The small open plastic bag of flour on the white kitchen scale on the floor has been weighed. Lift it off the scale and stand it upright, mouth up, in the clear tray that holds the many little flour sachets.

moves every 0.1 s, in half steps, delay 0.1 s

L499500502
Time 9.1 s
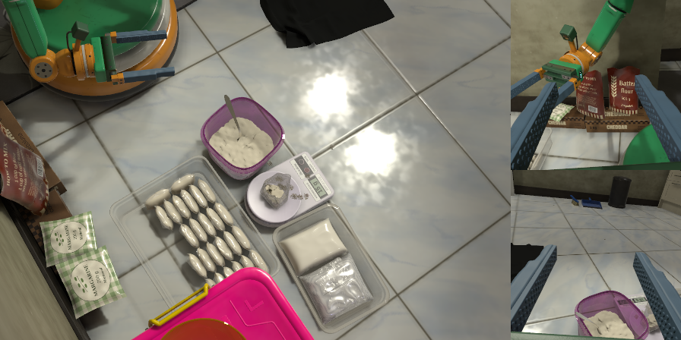C567 R477740415597507523524493403080e409693429 L463723451430506429429501570080e468693521

R506498498501504502500
R514494492501510504500 L499500504
R525488485502520508500 L498498507
R537484476503528510500 L501498510
R542482472505532511500 L501500512
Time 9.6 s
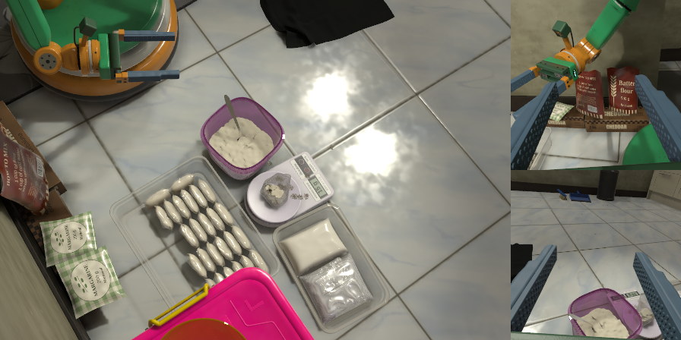C567 R482738413599511513514495401080e407693433 L463723452430506429429501570080e468693521

R542482470507534511500 L502500514
R542482470507534511500 L505500517
R542482470507532511500 L505500519
R540484473507532511500 L506500521
R540484473507534512500 L506500523
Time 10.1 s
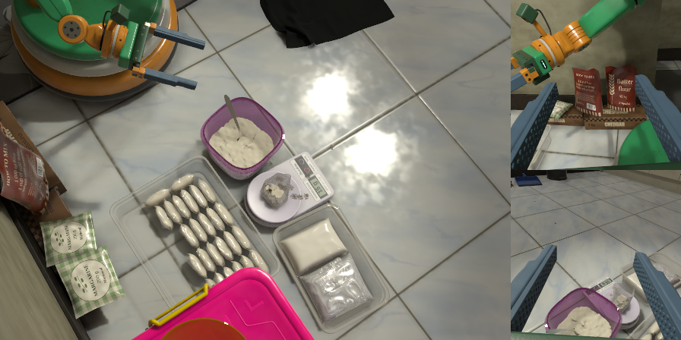C567 R495733403596523482481502402080e406691445 L465723457430506429429501570080e469693524

R540484471507534512500 L507500525
R543476468508534508500e492502401 L507500527
R542474470510532508500e504500360 L507498527
R534484474511532510500e535502383 L507500527
R533492477512530515500e560512430 L507500527
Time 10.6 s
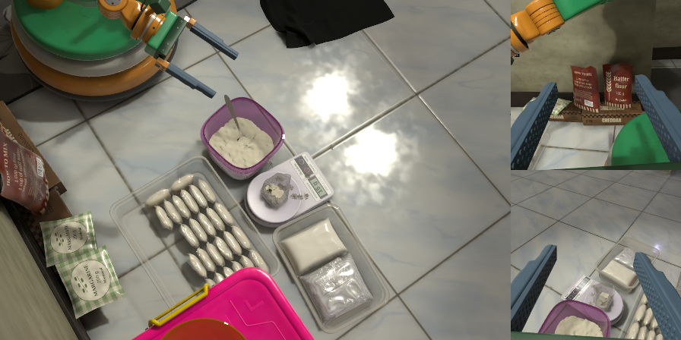C567 R505727395585533459454507411080e404691430 L467723463430507429429501570080e469692527

R534488474512530515500e573518462 L507500527
R535486476512528515500e581520485 L507500527
R535484476514528515500e588516497 L507500525
R536486478516526514500 L506500523
R536486478517524516500 L506500521
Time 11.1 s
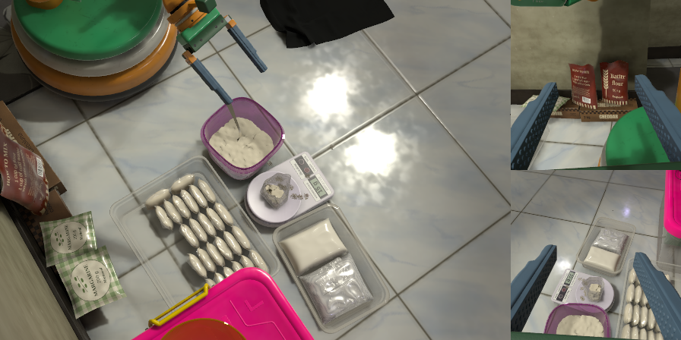C567 R517723387563552443429510430080e426696423 L470723470430507429429501570080e472691530

R536484480518518522500 L505500519
R536484480517510526500 L503500518
R537482482513498525500e594476504 L502500514
R535480484510486522500e585476525 L501500512
R531486492506484515500e568476521 L501498510
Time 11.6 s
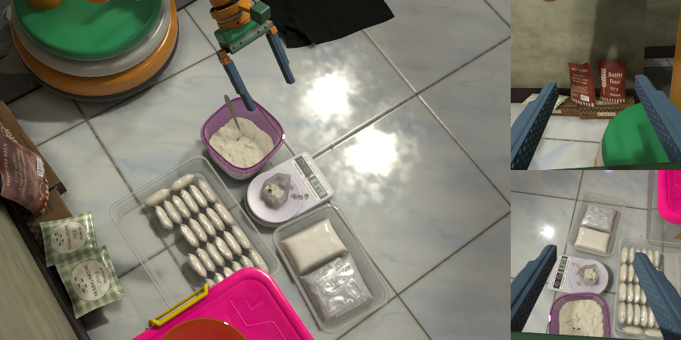C567 R526719382547571448424503436080e447693422 L472723474430507429429501570080e473690531

R521490492502490506500e545480507
R509492494e525486500 L499500502
R502496499498500501500
hold
hold
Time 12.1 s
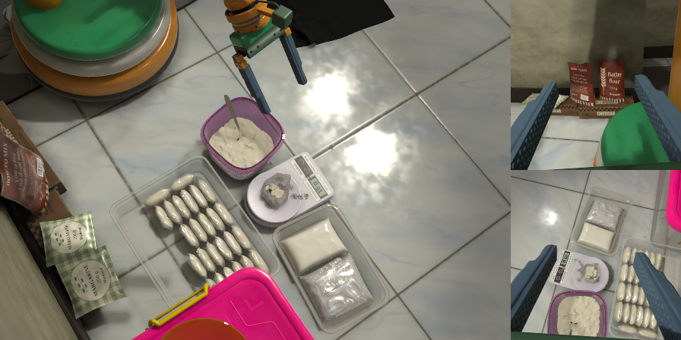C567 R531717380546575452428500431080e456689426 L472723475430507429429501570080e473690531

hold
R496502501
R496504501
R496506501e508500490 Le501506498
R497508503e508504492
R497510503e508506492 Le501514502
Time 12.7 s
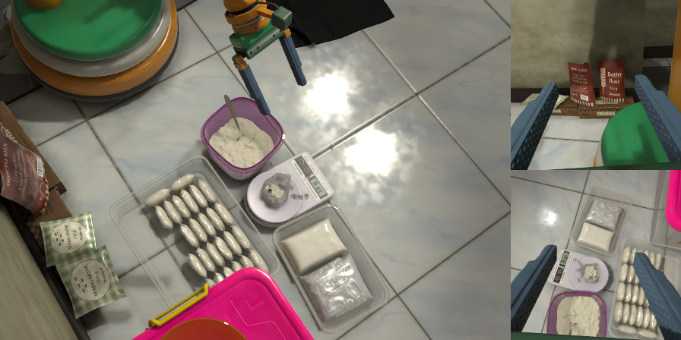C567 R531718380546575452428500431080e456691426 L472723475430507429429501570080e472691532

R499512502e508508492 L497498503e499514502
R499516502e508510492 Le499518502
R497518503e509514494 Le501520502
R496522501e509518494 L498500501e501524502
R498524501e508520492 Le501526502
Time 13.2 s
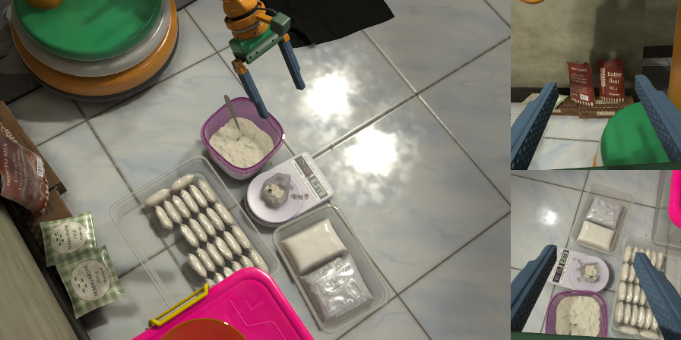C567 R531722380546574452428500431080e456694426 L472723475430507429429501570080e470696535

R499526502e508522492 Le501528502
R497530503e506524492 Le501528502
R497532503e507526494 Le502530501
R499534502e509528494 Le502532501
R499534502e509530494 Le504534501
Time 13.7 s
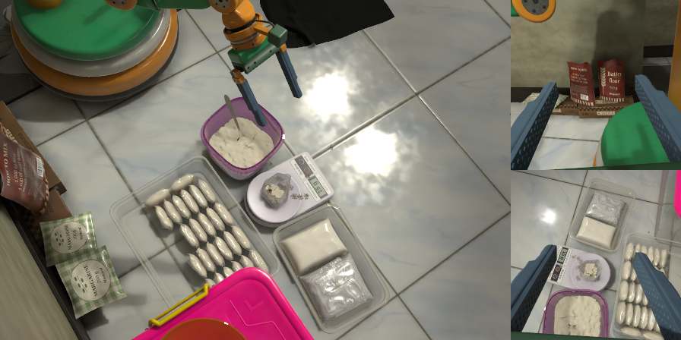C567 R531731380546574452428500431080e456704426 L472722475430507429429501570080e468706539

R496536501e506532492 L498500501e506536500
R496538501e506534492 Le506538500
R498540501e507536494 Le508538498
R499542502e507536494 L498502501e510538497
R499542502e507536494 Le512538497
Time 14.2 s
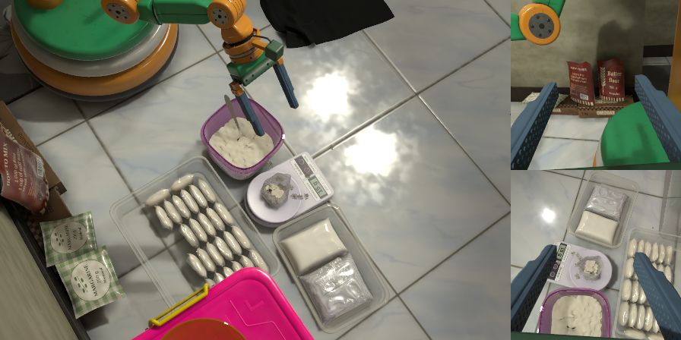C567 R531741380546574452428500431080e456713426 L472722475430507429429501570080e467714542

R499544502e507536494 Le512538497
R499544502e505538495 Le514536496
R496546501e505538495 Le515536496
R496546501e505538495 L500500500e517536493
R499546502e505538495 Le517536493
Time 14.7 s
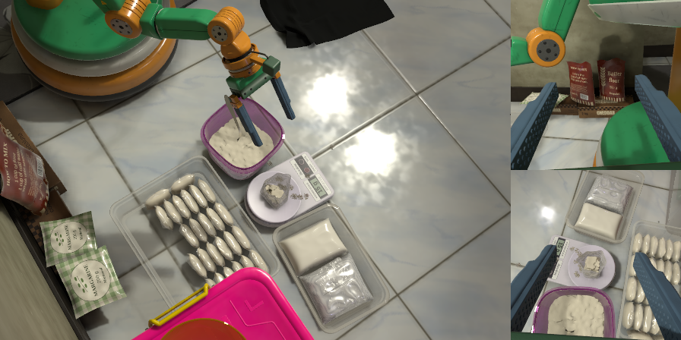C567 R531754380546574452428500431080e456727426 L472722475430507429429501570080e469726544

R499544502e505538495 Le519536493
R498542501e505538495 Le519534493
R498540501e505536495 Le521534492
R498540501e505536495 Le520532490
R499540502e505536497 L500504500500498500500e522532490
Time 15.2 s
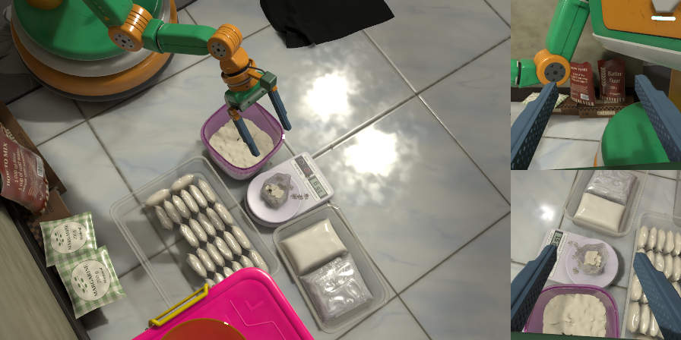C567 R531765380546574452428500431080e456736426 L472722475430507429429501570080e471734544

R497540503e505538497 Le522530490
R498540501e505538495 L499502502498500501500e524530489
R498542501e505538495 Le526528489
R499542502e505538497 Le526528489
R499540502e505538497 L498502501e526528489
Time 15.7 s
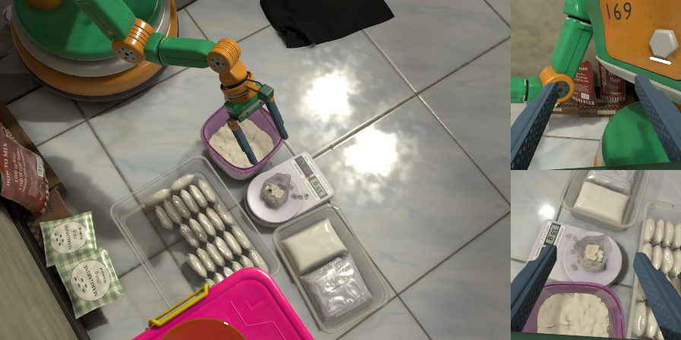C567 R531778380546574452428500431080e456749426 L472722475430507429429501570080e476744544

R498536501e505538495 Le525526487
R498534501e505538495 Le527524486
R498534501e505538497 Le527524486
R498534501e505536497 Le525522487
R499530502e503530495 Le524518487
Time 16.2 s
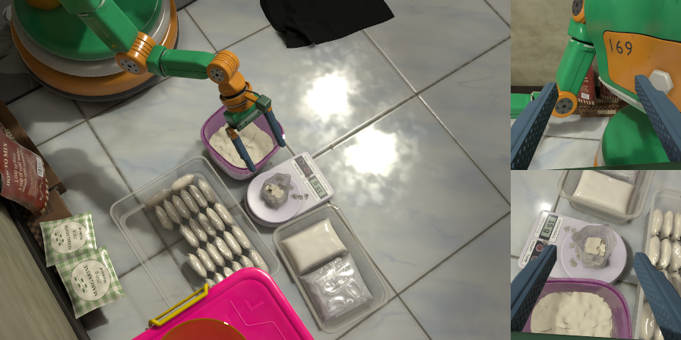C567 R531787380546574452428500431080e456758425 L472722475430507429429501570080e481750543

R499528502e503526495 Le520514489
R498526501e503524497 Le518512489
R498522501e503520497 L500504500e518510489
R498520501e503518497 Le516508490
R498518501e503514497 Le514506490
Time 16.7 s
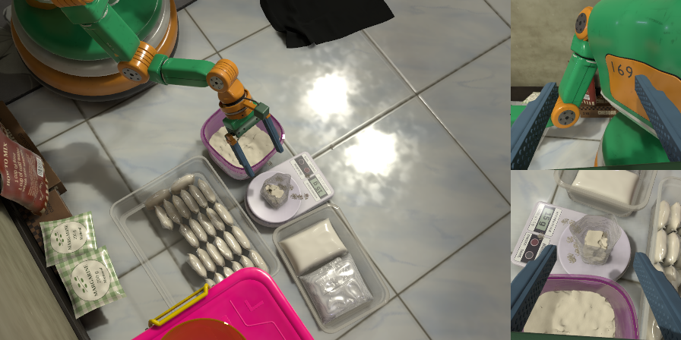C567 R531795380546574452428500431080e457767425 L472722475430507429429501570080e485755542

R499516502e501512498
R499512502e503510497
R498510501e503506497
R500506500e503504497 L499504502
hold
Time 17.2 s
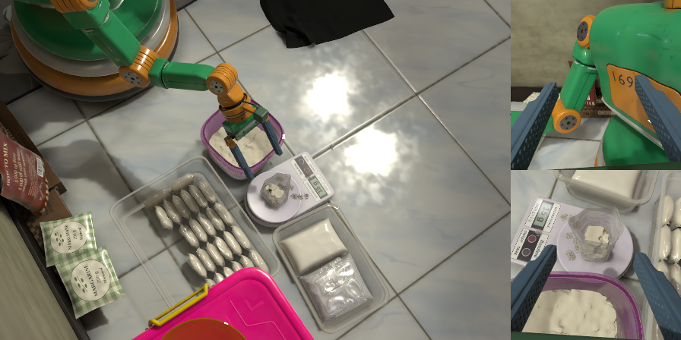C567 R531798380546574452428500431080e457770425 L472722475430507429429501570080e487757541

hold
R498500501
hold
hold
R505508495
R511516487499502498500e515490500
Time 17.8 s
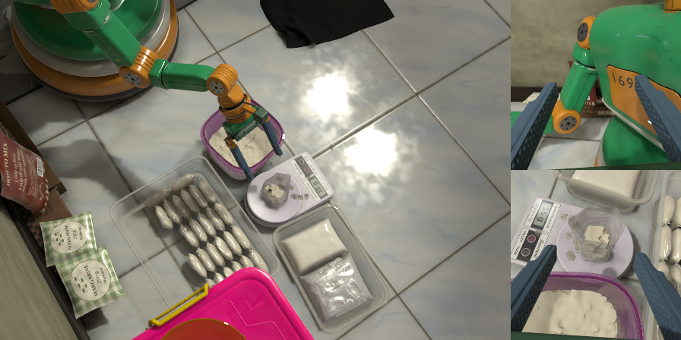C567 R531799380546574452428500431080e457770425 L472723475430506429429501570080e487757541

R521526478499504498500e526482505
R527536470500504500500e538474502
R529542469e541470497
R526540472499502498500e537466490
R519534478e531464485
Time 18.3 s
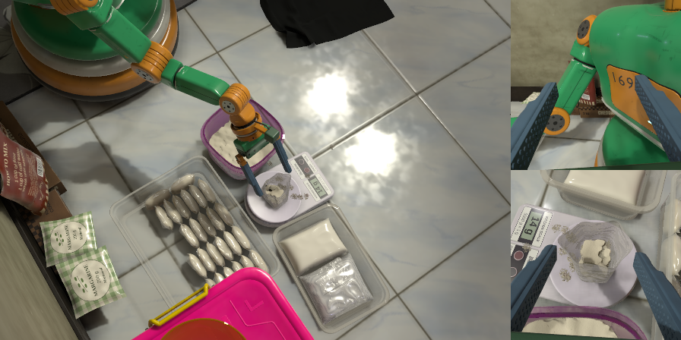C567 R539809371545575450426500433080e466764425 L472723475430506429429501570080e487757541

R512526484e526466483
R508518492e520474482
R503510497e514480484
Re510488491
R496498501
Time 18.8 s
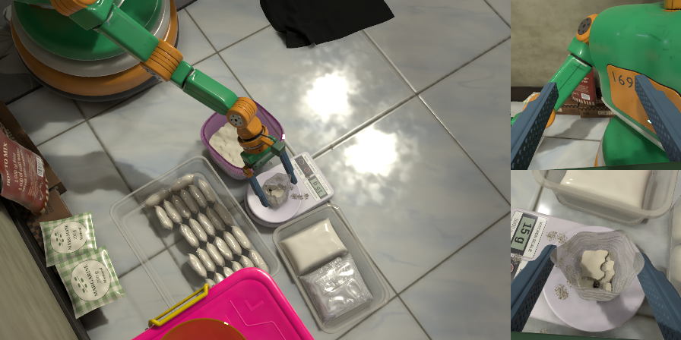C567 R542813368545574450426500433080e470759423 L472723475430506429429501570080e487757541

hold
R494498502498500501460
R494498502498500501460
R494498502500500500460
R494496502500500500490
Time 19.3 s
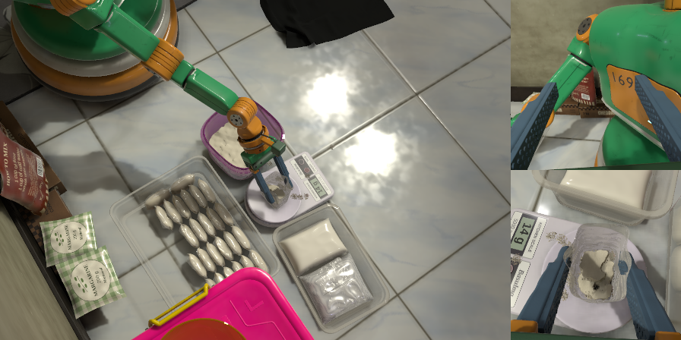C567 R542814368545574450426500433036e470758423 L472723475430506429429501570080e487757541

R494496502500500500490
R495498503500500500490
R495498503500500500490
R494498502500500500490
R494496502500500500491
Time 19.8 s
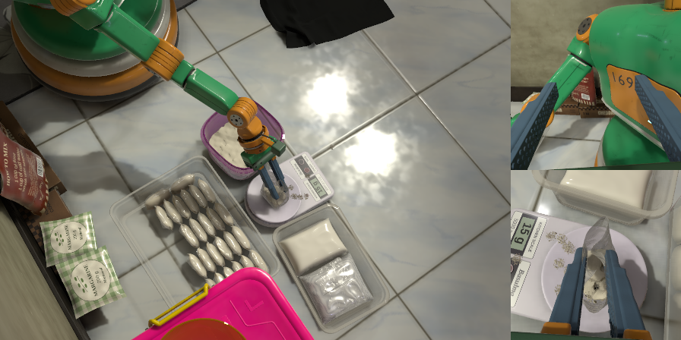C567 R542814369545574450426500433011e470758423 L472723475430506429429501570080e487757541

R494496502500500500494
hold
hold
hold
hold
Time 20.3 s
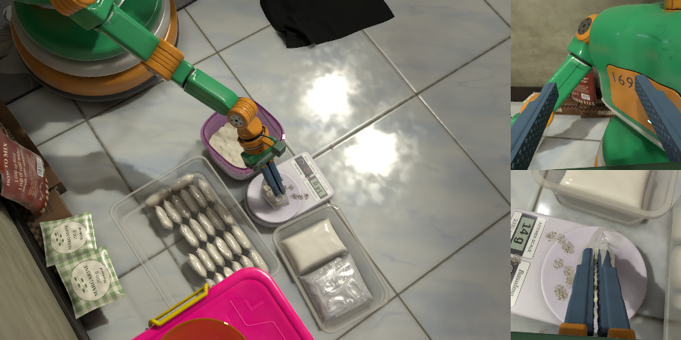C567 R542813368545574450426500433003e470758423 L472723475430506429429501570080e487757541

hold
hold
hold
hold
hold
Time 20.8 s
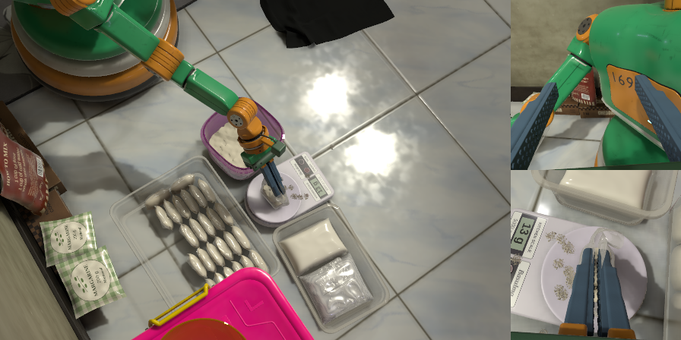C567 R542813368545574450426500433003e470758423 L472723475430506429429501570080e487757541

hold
hold
hold
hold
hold
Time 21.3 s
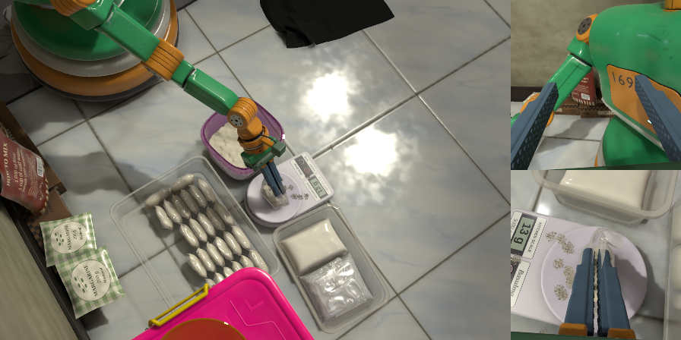C567 R542813368545574450426500433003e470758423 L472723475430506429429501570080e487757541

hold
hold
hold
hold
hold
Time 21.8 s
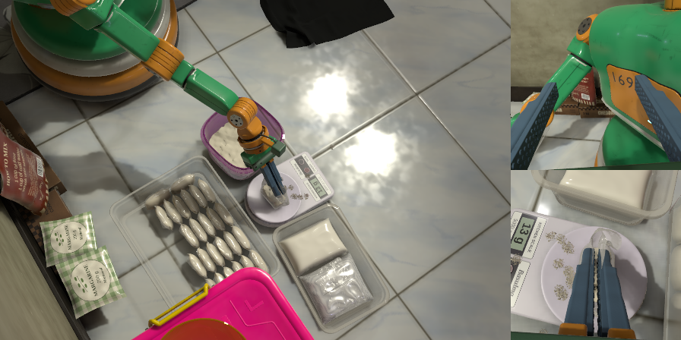C567 R542813368545574450426500433003e470758423 L472723475430506429429501570080e487757541

hold
hold
hold
hold
hold
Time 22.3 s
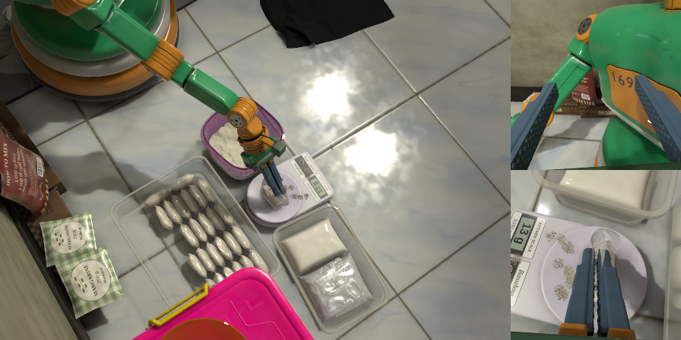C567 R542813368545574450426500433003e470758423 L472723475430506429429501570080e487757541

hold
hold
hold
hold
hold
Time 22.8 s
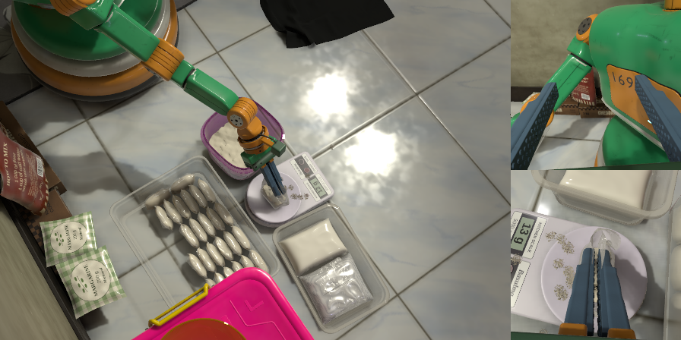C567 R542813368545574450426500433003e470758423 L472723475430506429429501570080e487757541

hold
hold
hold
hold
hold
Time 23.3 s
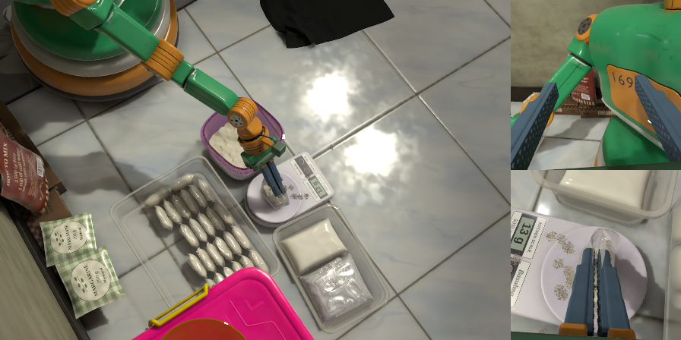C567 R542813368545574450426500433003e470758423 L472723475430506429429501570080e487757541

hold
hold
hold
hold
hold
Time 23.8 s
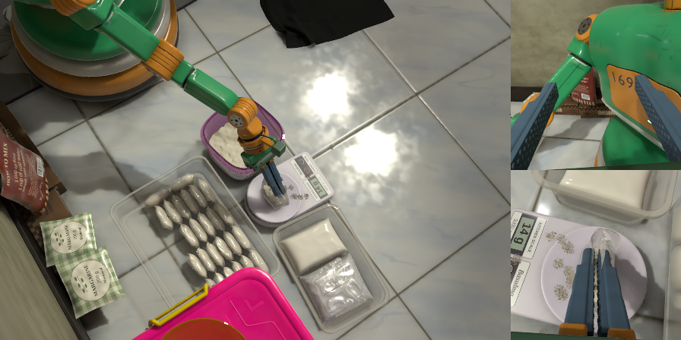C567 R542813368545574450426500433003e470758423 L472723475430506429429501570080e487757541

hold
hold
R495490503
R497482503
R497468503
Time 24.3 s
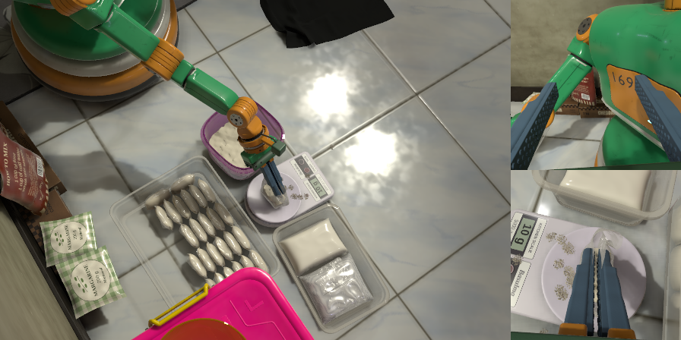C567 R542812368545574450425500433003e470759424 L472723475430506429429501570080e487757541

R497456503
R498446501
R498444501
R497456503
R496472501
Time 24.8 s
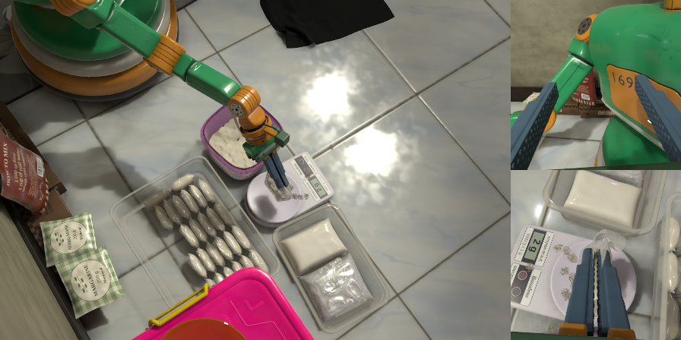C567 R542799369545575450426500433003e471758427 L472723475430506429429501570080e487757541

R498486501
R498494501
hold
hold
hold
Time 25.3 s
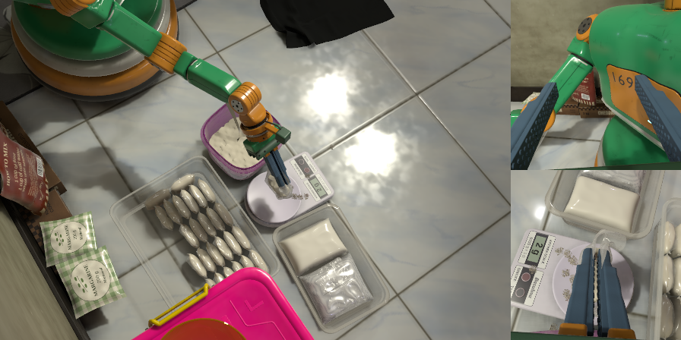C567 R542797368544574450425500433003e472758427 L472723475430506429429501570080e487757541

hold
R494500502
hold
hold
hold
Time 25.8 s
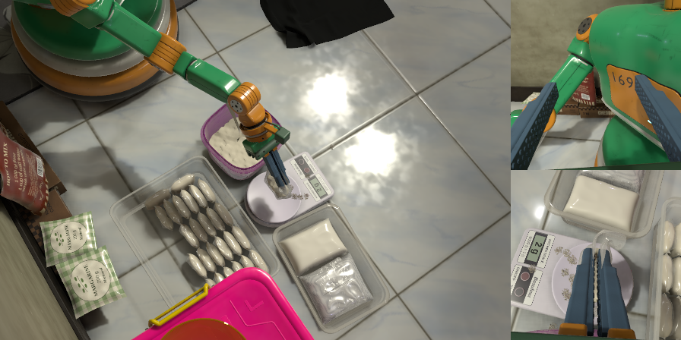C567 R541797368544574450425500433003e471758427 L472723475430506429429501570080e487757541

hold
hold
hold
hold
hold
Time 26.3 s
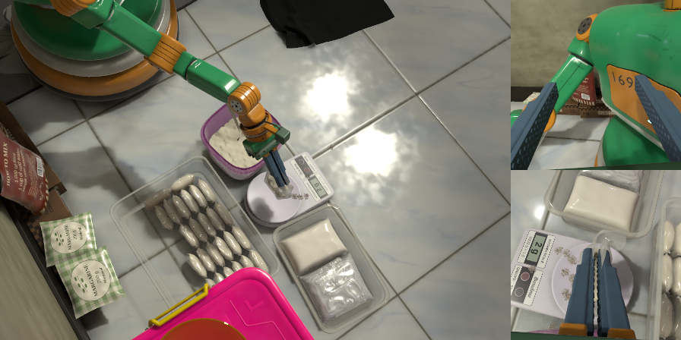C567 R541797368544574450425500433003e471758427 L472723475430506429429501570080e487757541

hold
hold
hold
hold
hold
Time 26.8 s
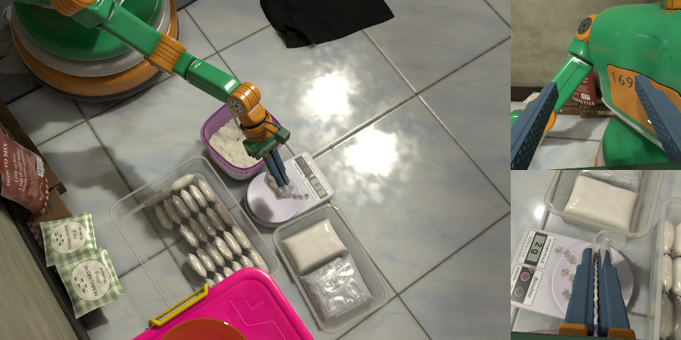C567 R541797368544574450425500433003e471758427 L472723475430506429429501570080e487757541

hold
hold
hold
hold
hold
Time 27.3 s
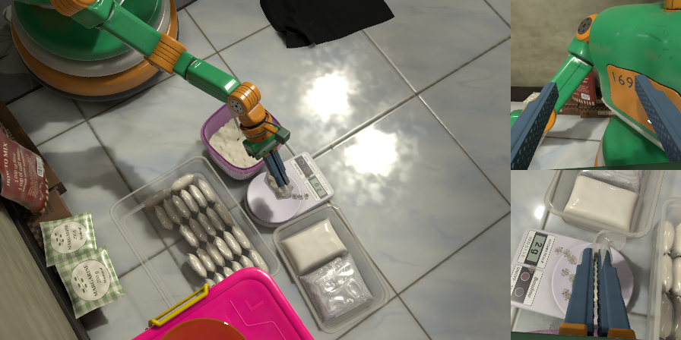C567 R541797368544574450425500433003e471758427 L472723475430506429429501570080e487757541

hold
hold
hold
hold
hold
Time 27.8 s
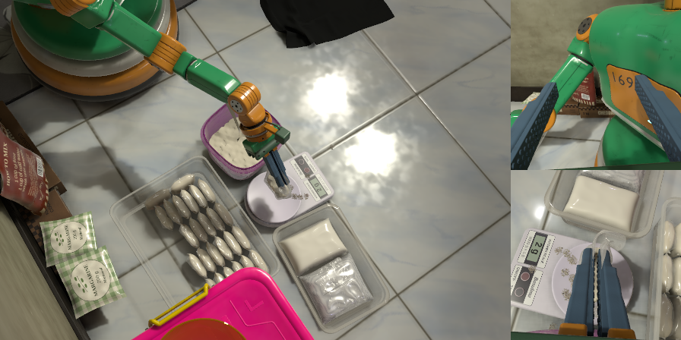C567 R541797368544574450425500433003e471758427 L472723475430506429429501570080e487757541

hold
hold
hold
hold
hold
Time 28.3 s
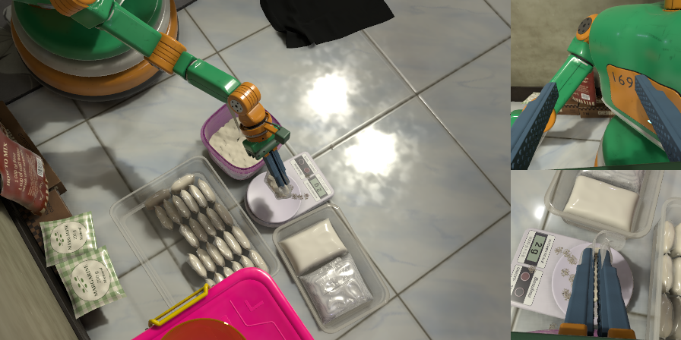C567 R541797368544574450425500433003e471758427 L472723475430506429429501570080e487757541

hold
hold
hold
hold
hold
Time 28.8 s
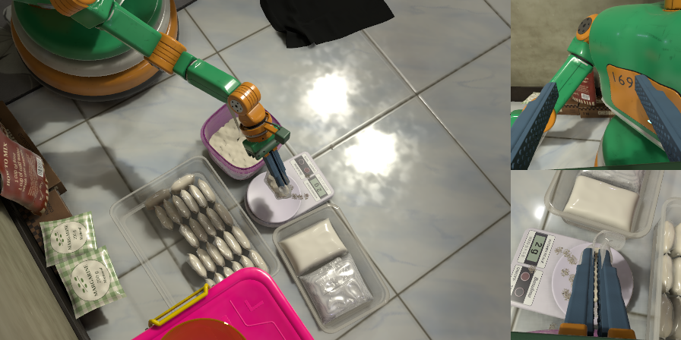C567 R541797368544574450425500433003e471758427 L472723475430506429429501570080e487757541

hold
hold
hold
hold
hold
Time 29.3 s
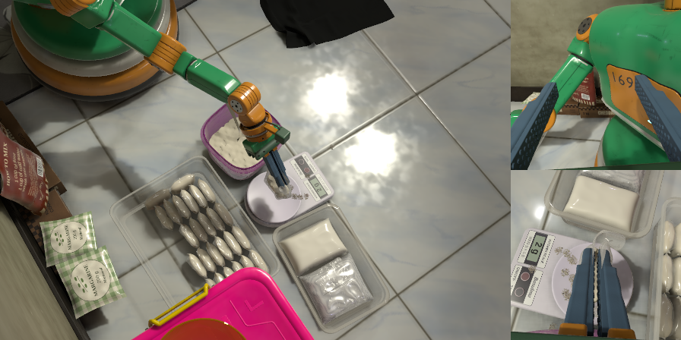C567 R541797368544574450425500433003e471758427 L472723475430506429429501570080e487757541

hold
hold
hold
hold
hold
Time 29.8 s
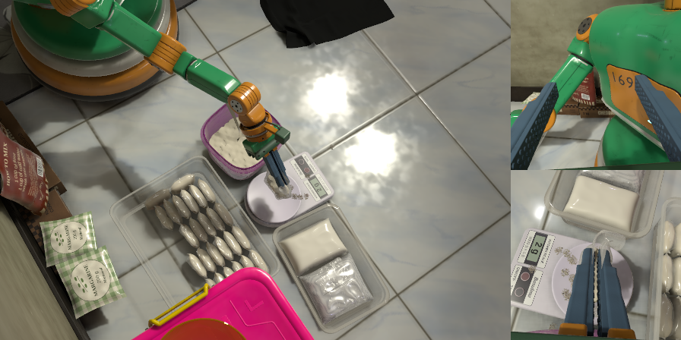C567 R541797368544574450425500433003e471758427 L472723475430506429429501570080e487757541

hold
hold
hold
hold
hold
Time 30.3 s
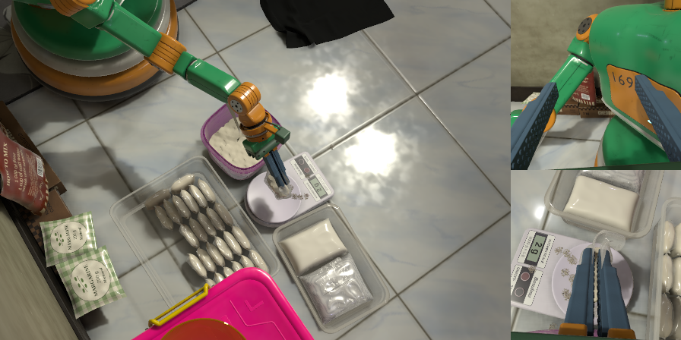C567 R541797368544574450425500433003e471758427 L472723475430506429429501570080e487757541

hold
hold
hold
hold
hold
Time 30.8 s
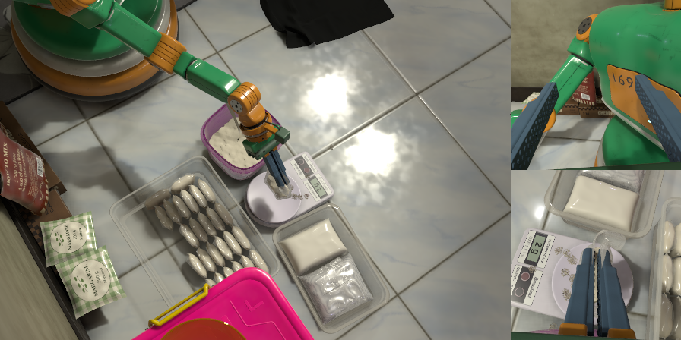C567 R541797368544574450425500433003e471758427 L472723475430506429429501570080e487757541

hold
hold
hold
R489498497
R477496492499504498500
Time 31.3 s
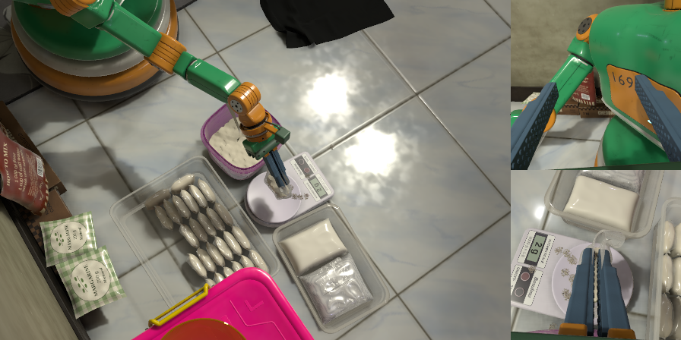C567 R541797368545574450425500433003e471758427 L472723475430506429429501570080e487757541

R462492481500508500500
R447492473501510502500
R432492462501512502500
R419494453500516500500
R412496449500518500500
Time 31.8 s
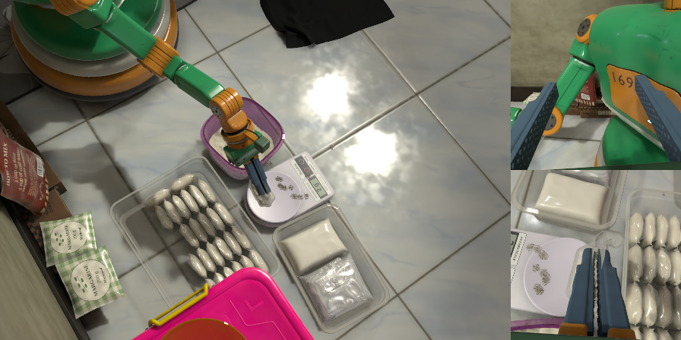C567 R528796361541575447420501440003e467762427 L472723475430506429429501570080e487757541

R409500448501518502500e485510490
R407504448501518502500e492506492
R405508449501518502500
R407508448499518502500
R407508448499520502500e488502478
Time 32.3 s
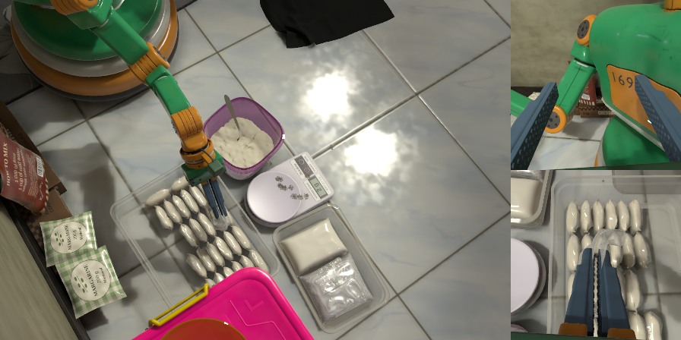C567 R504797347532575443412501453003e462767425 L472723475430506429429501570080e487757541

R408512450501520502500e490500478
R410514450501518502500e489500476
R420528455498518501500e490500478
R430544463498518501500e483504484
R450556474499514502500
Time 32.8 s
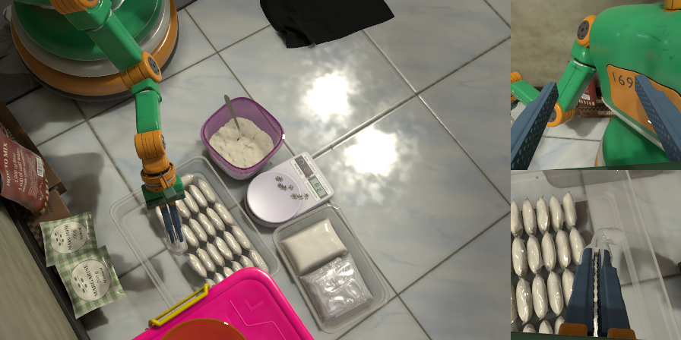C567 R479804333521575438405501469003e457769420 L472723475430506429429501570080e487757541

R469560485499510502500
R484560494
R494554500
R497542503
R499532502
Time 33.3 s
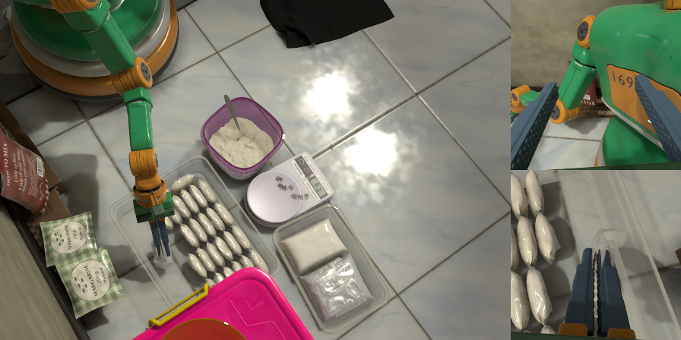C567 R475818330518575437404500473003e453770419 L472723475430506429429501570080e487757541

R499522502
R499514502
hold
hold
hold
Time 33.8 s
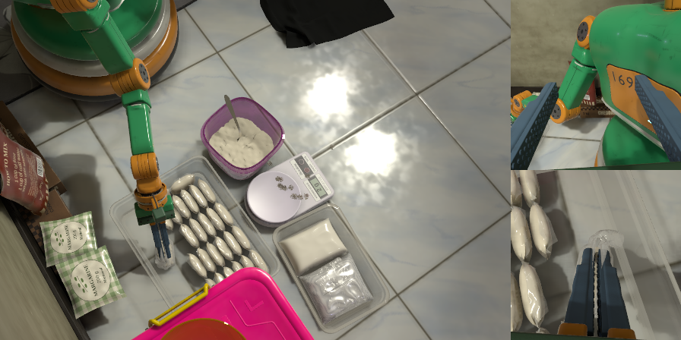C567 R475822330518575437404500473003e452771418 L472723475430506429429501570080e487757541

hold
hold
hold
R501498502
hold
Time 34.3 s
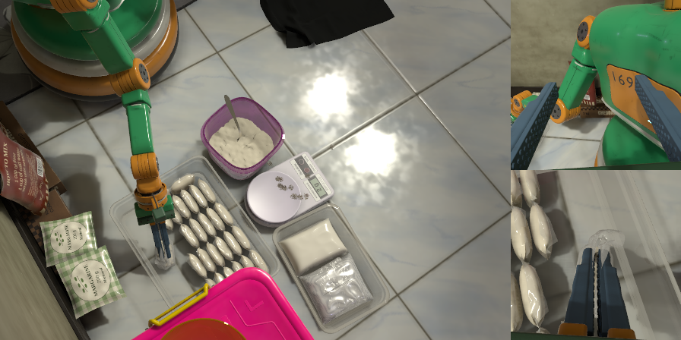C567 R476822330518575437404500473003e452771418 L472723475430506429429501570080e487757541

hold
hold
hold
hold
hold
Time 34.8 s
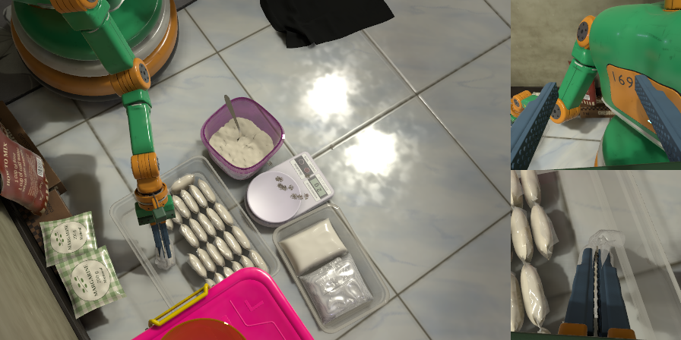C567 R476822330518575437404500473003e452770418 L472723475430506429429501570080e487757541

hold
hold
hold
hold
R498500501499500498540
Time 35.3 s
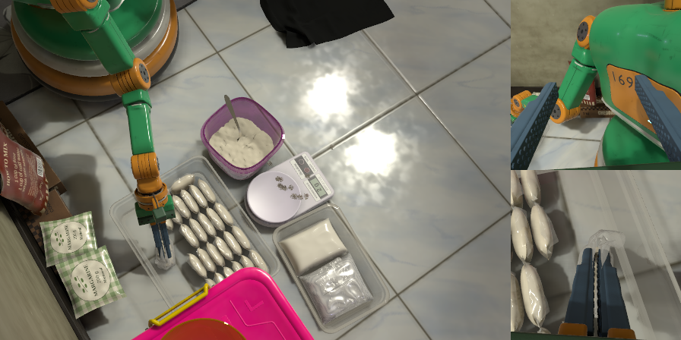C567 R476822330518575437404500473003e452770418 L472723475430506429429501570080e487757541

R498500501499500498540
R499498502500500500540
R499498502500500500521
hold
R497494505
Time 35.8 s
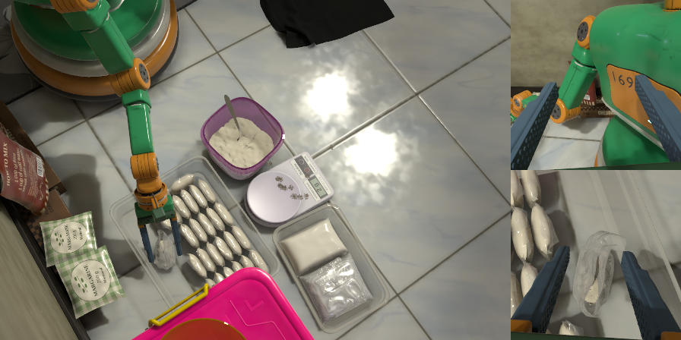C567 R476822330518575437404501473054e452771418 L472723475430506429429501570080e487757541

R495484512
R493468520
R491454529500500500526
R490434534
R490414534
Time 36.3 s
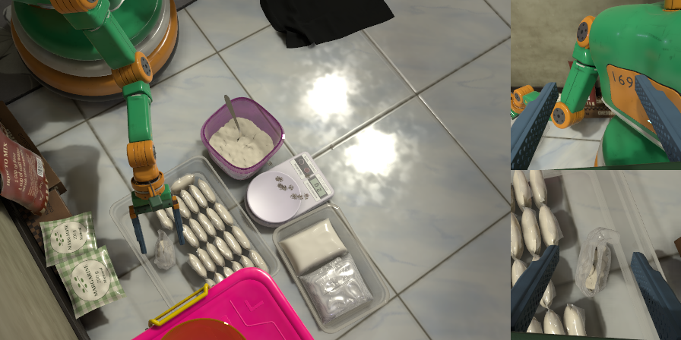C567 R474811336518575437404501473080e453772425 L472723475430506429429501570080e487757541

R493410527
R496418518
R496436509
R497456505
R499476502
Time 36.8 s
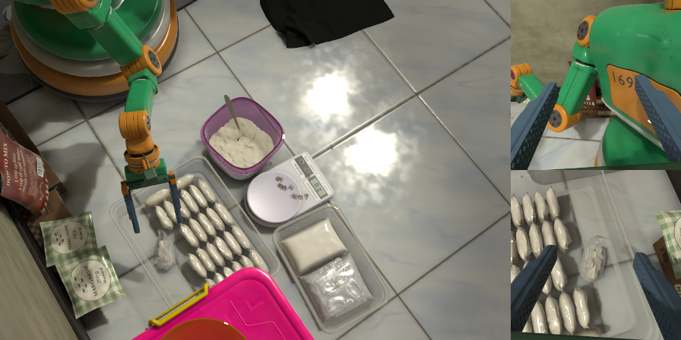C567 R473793341518575437404501473080e458770425 L472723475430506429429501570080e487757541

hold
hold
hold
hold
hold
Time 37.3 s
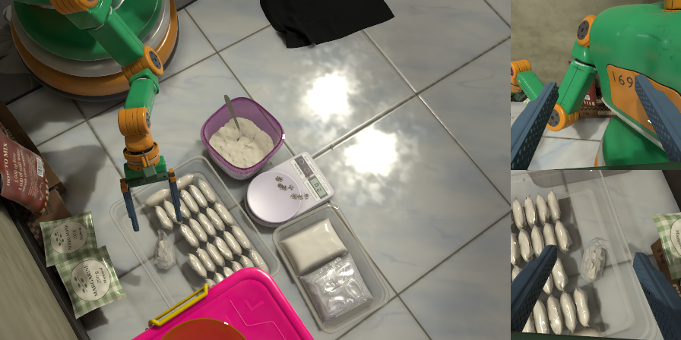C567 R473791341518575437404501473080e458769424 L472723475430506429429501570080e487757541

hold
hold
hold
hold
hold
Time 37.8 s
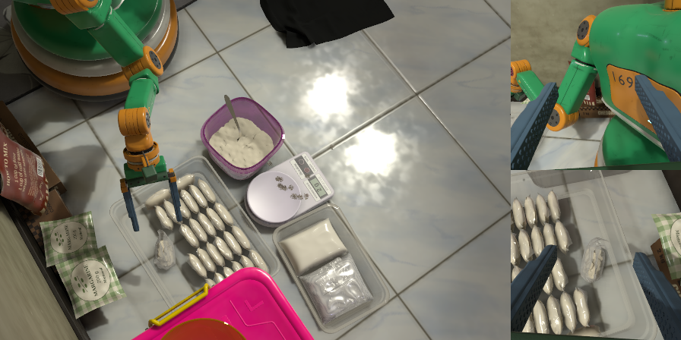C567 R473791341518575437404501473080e458769424 L472723475430506429429501570080e487757541

done
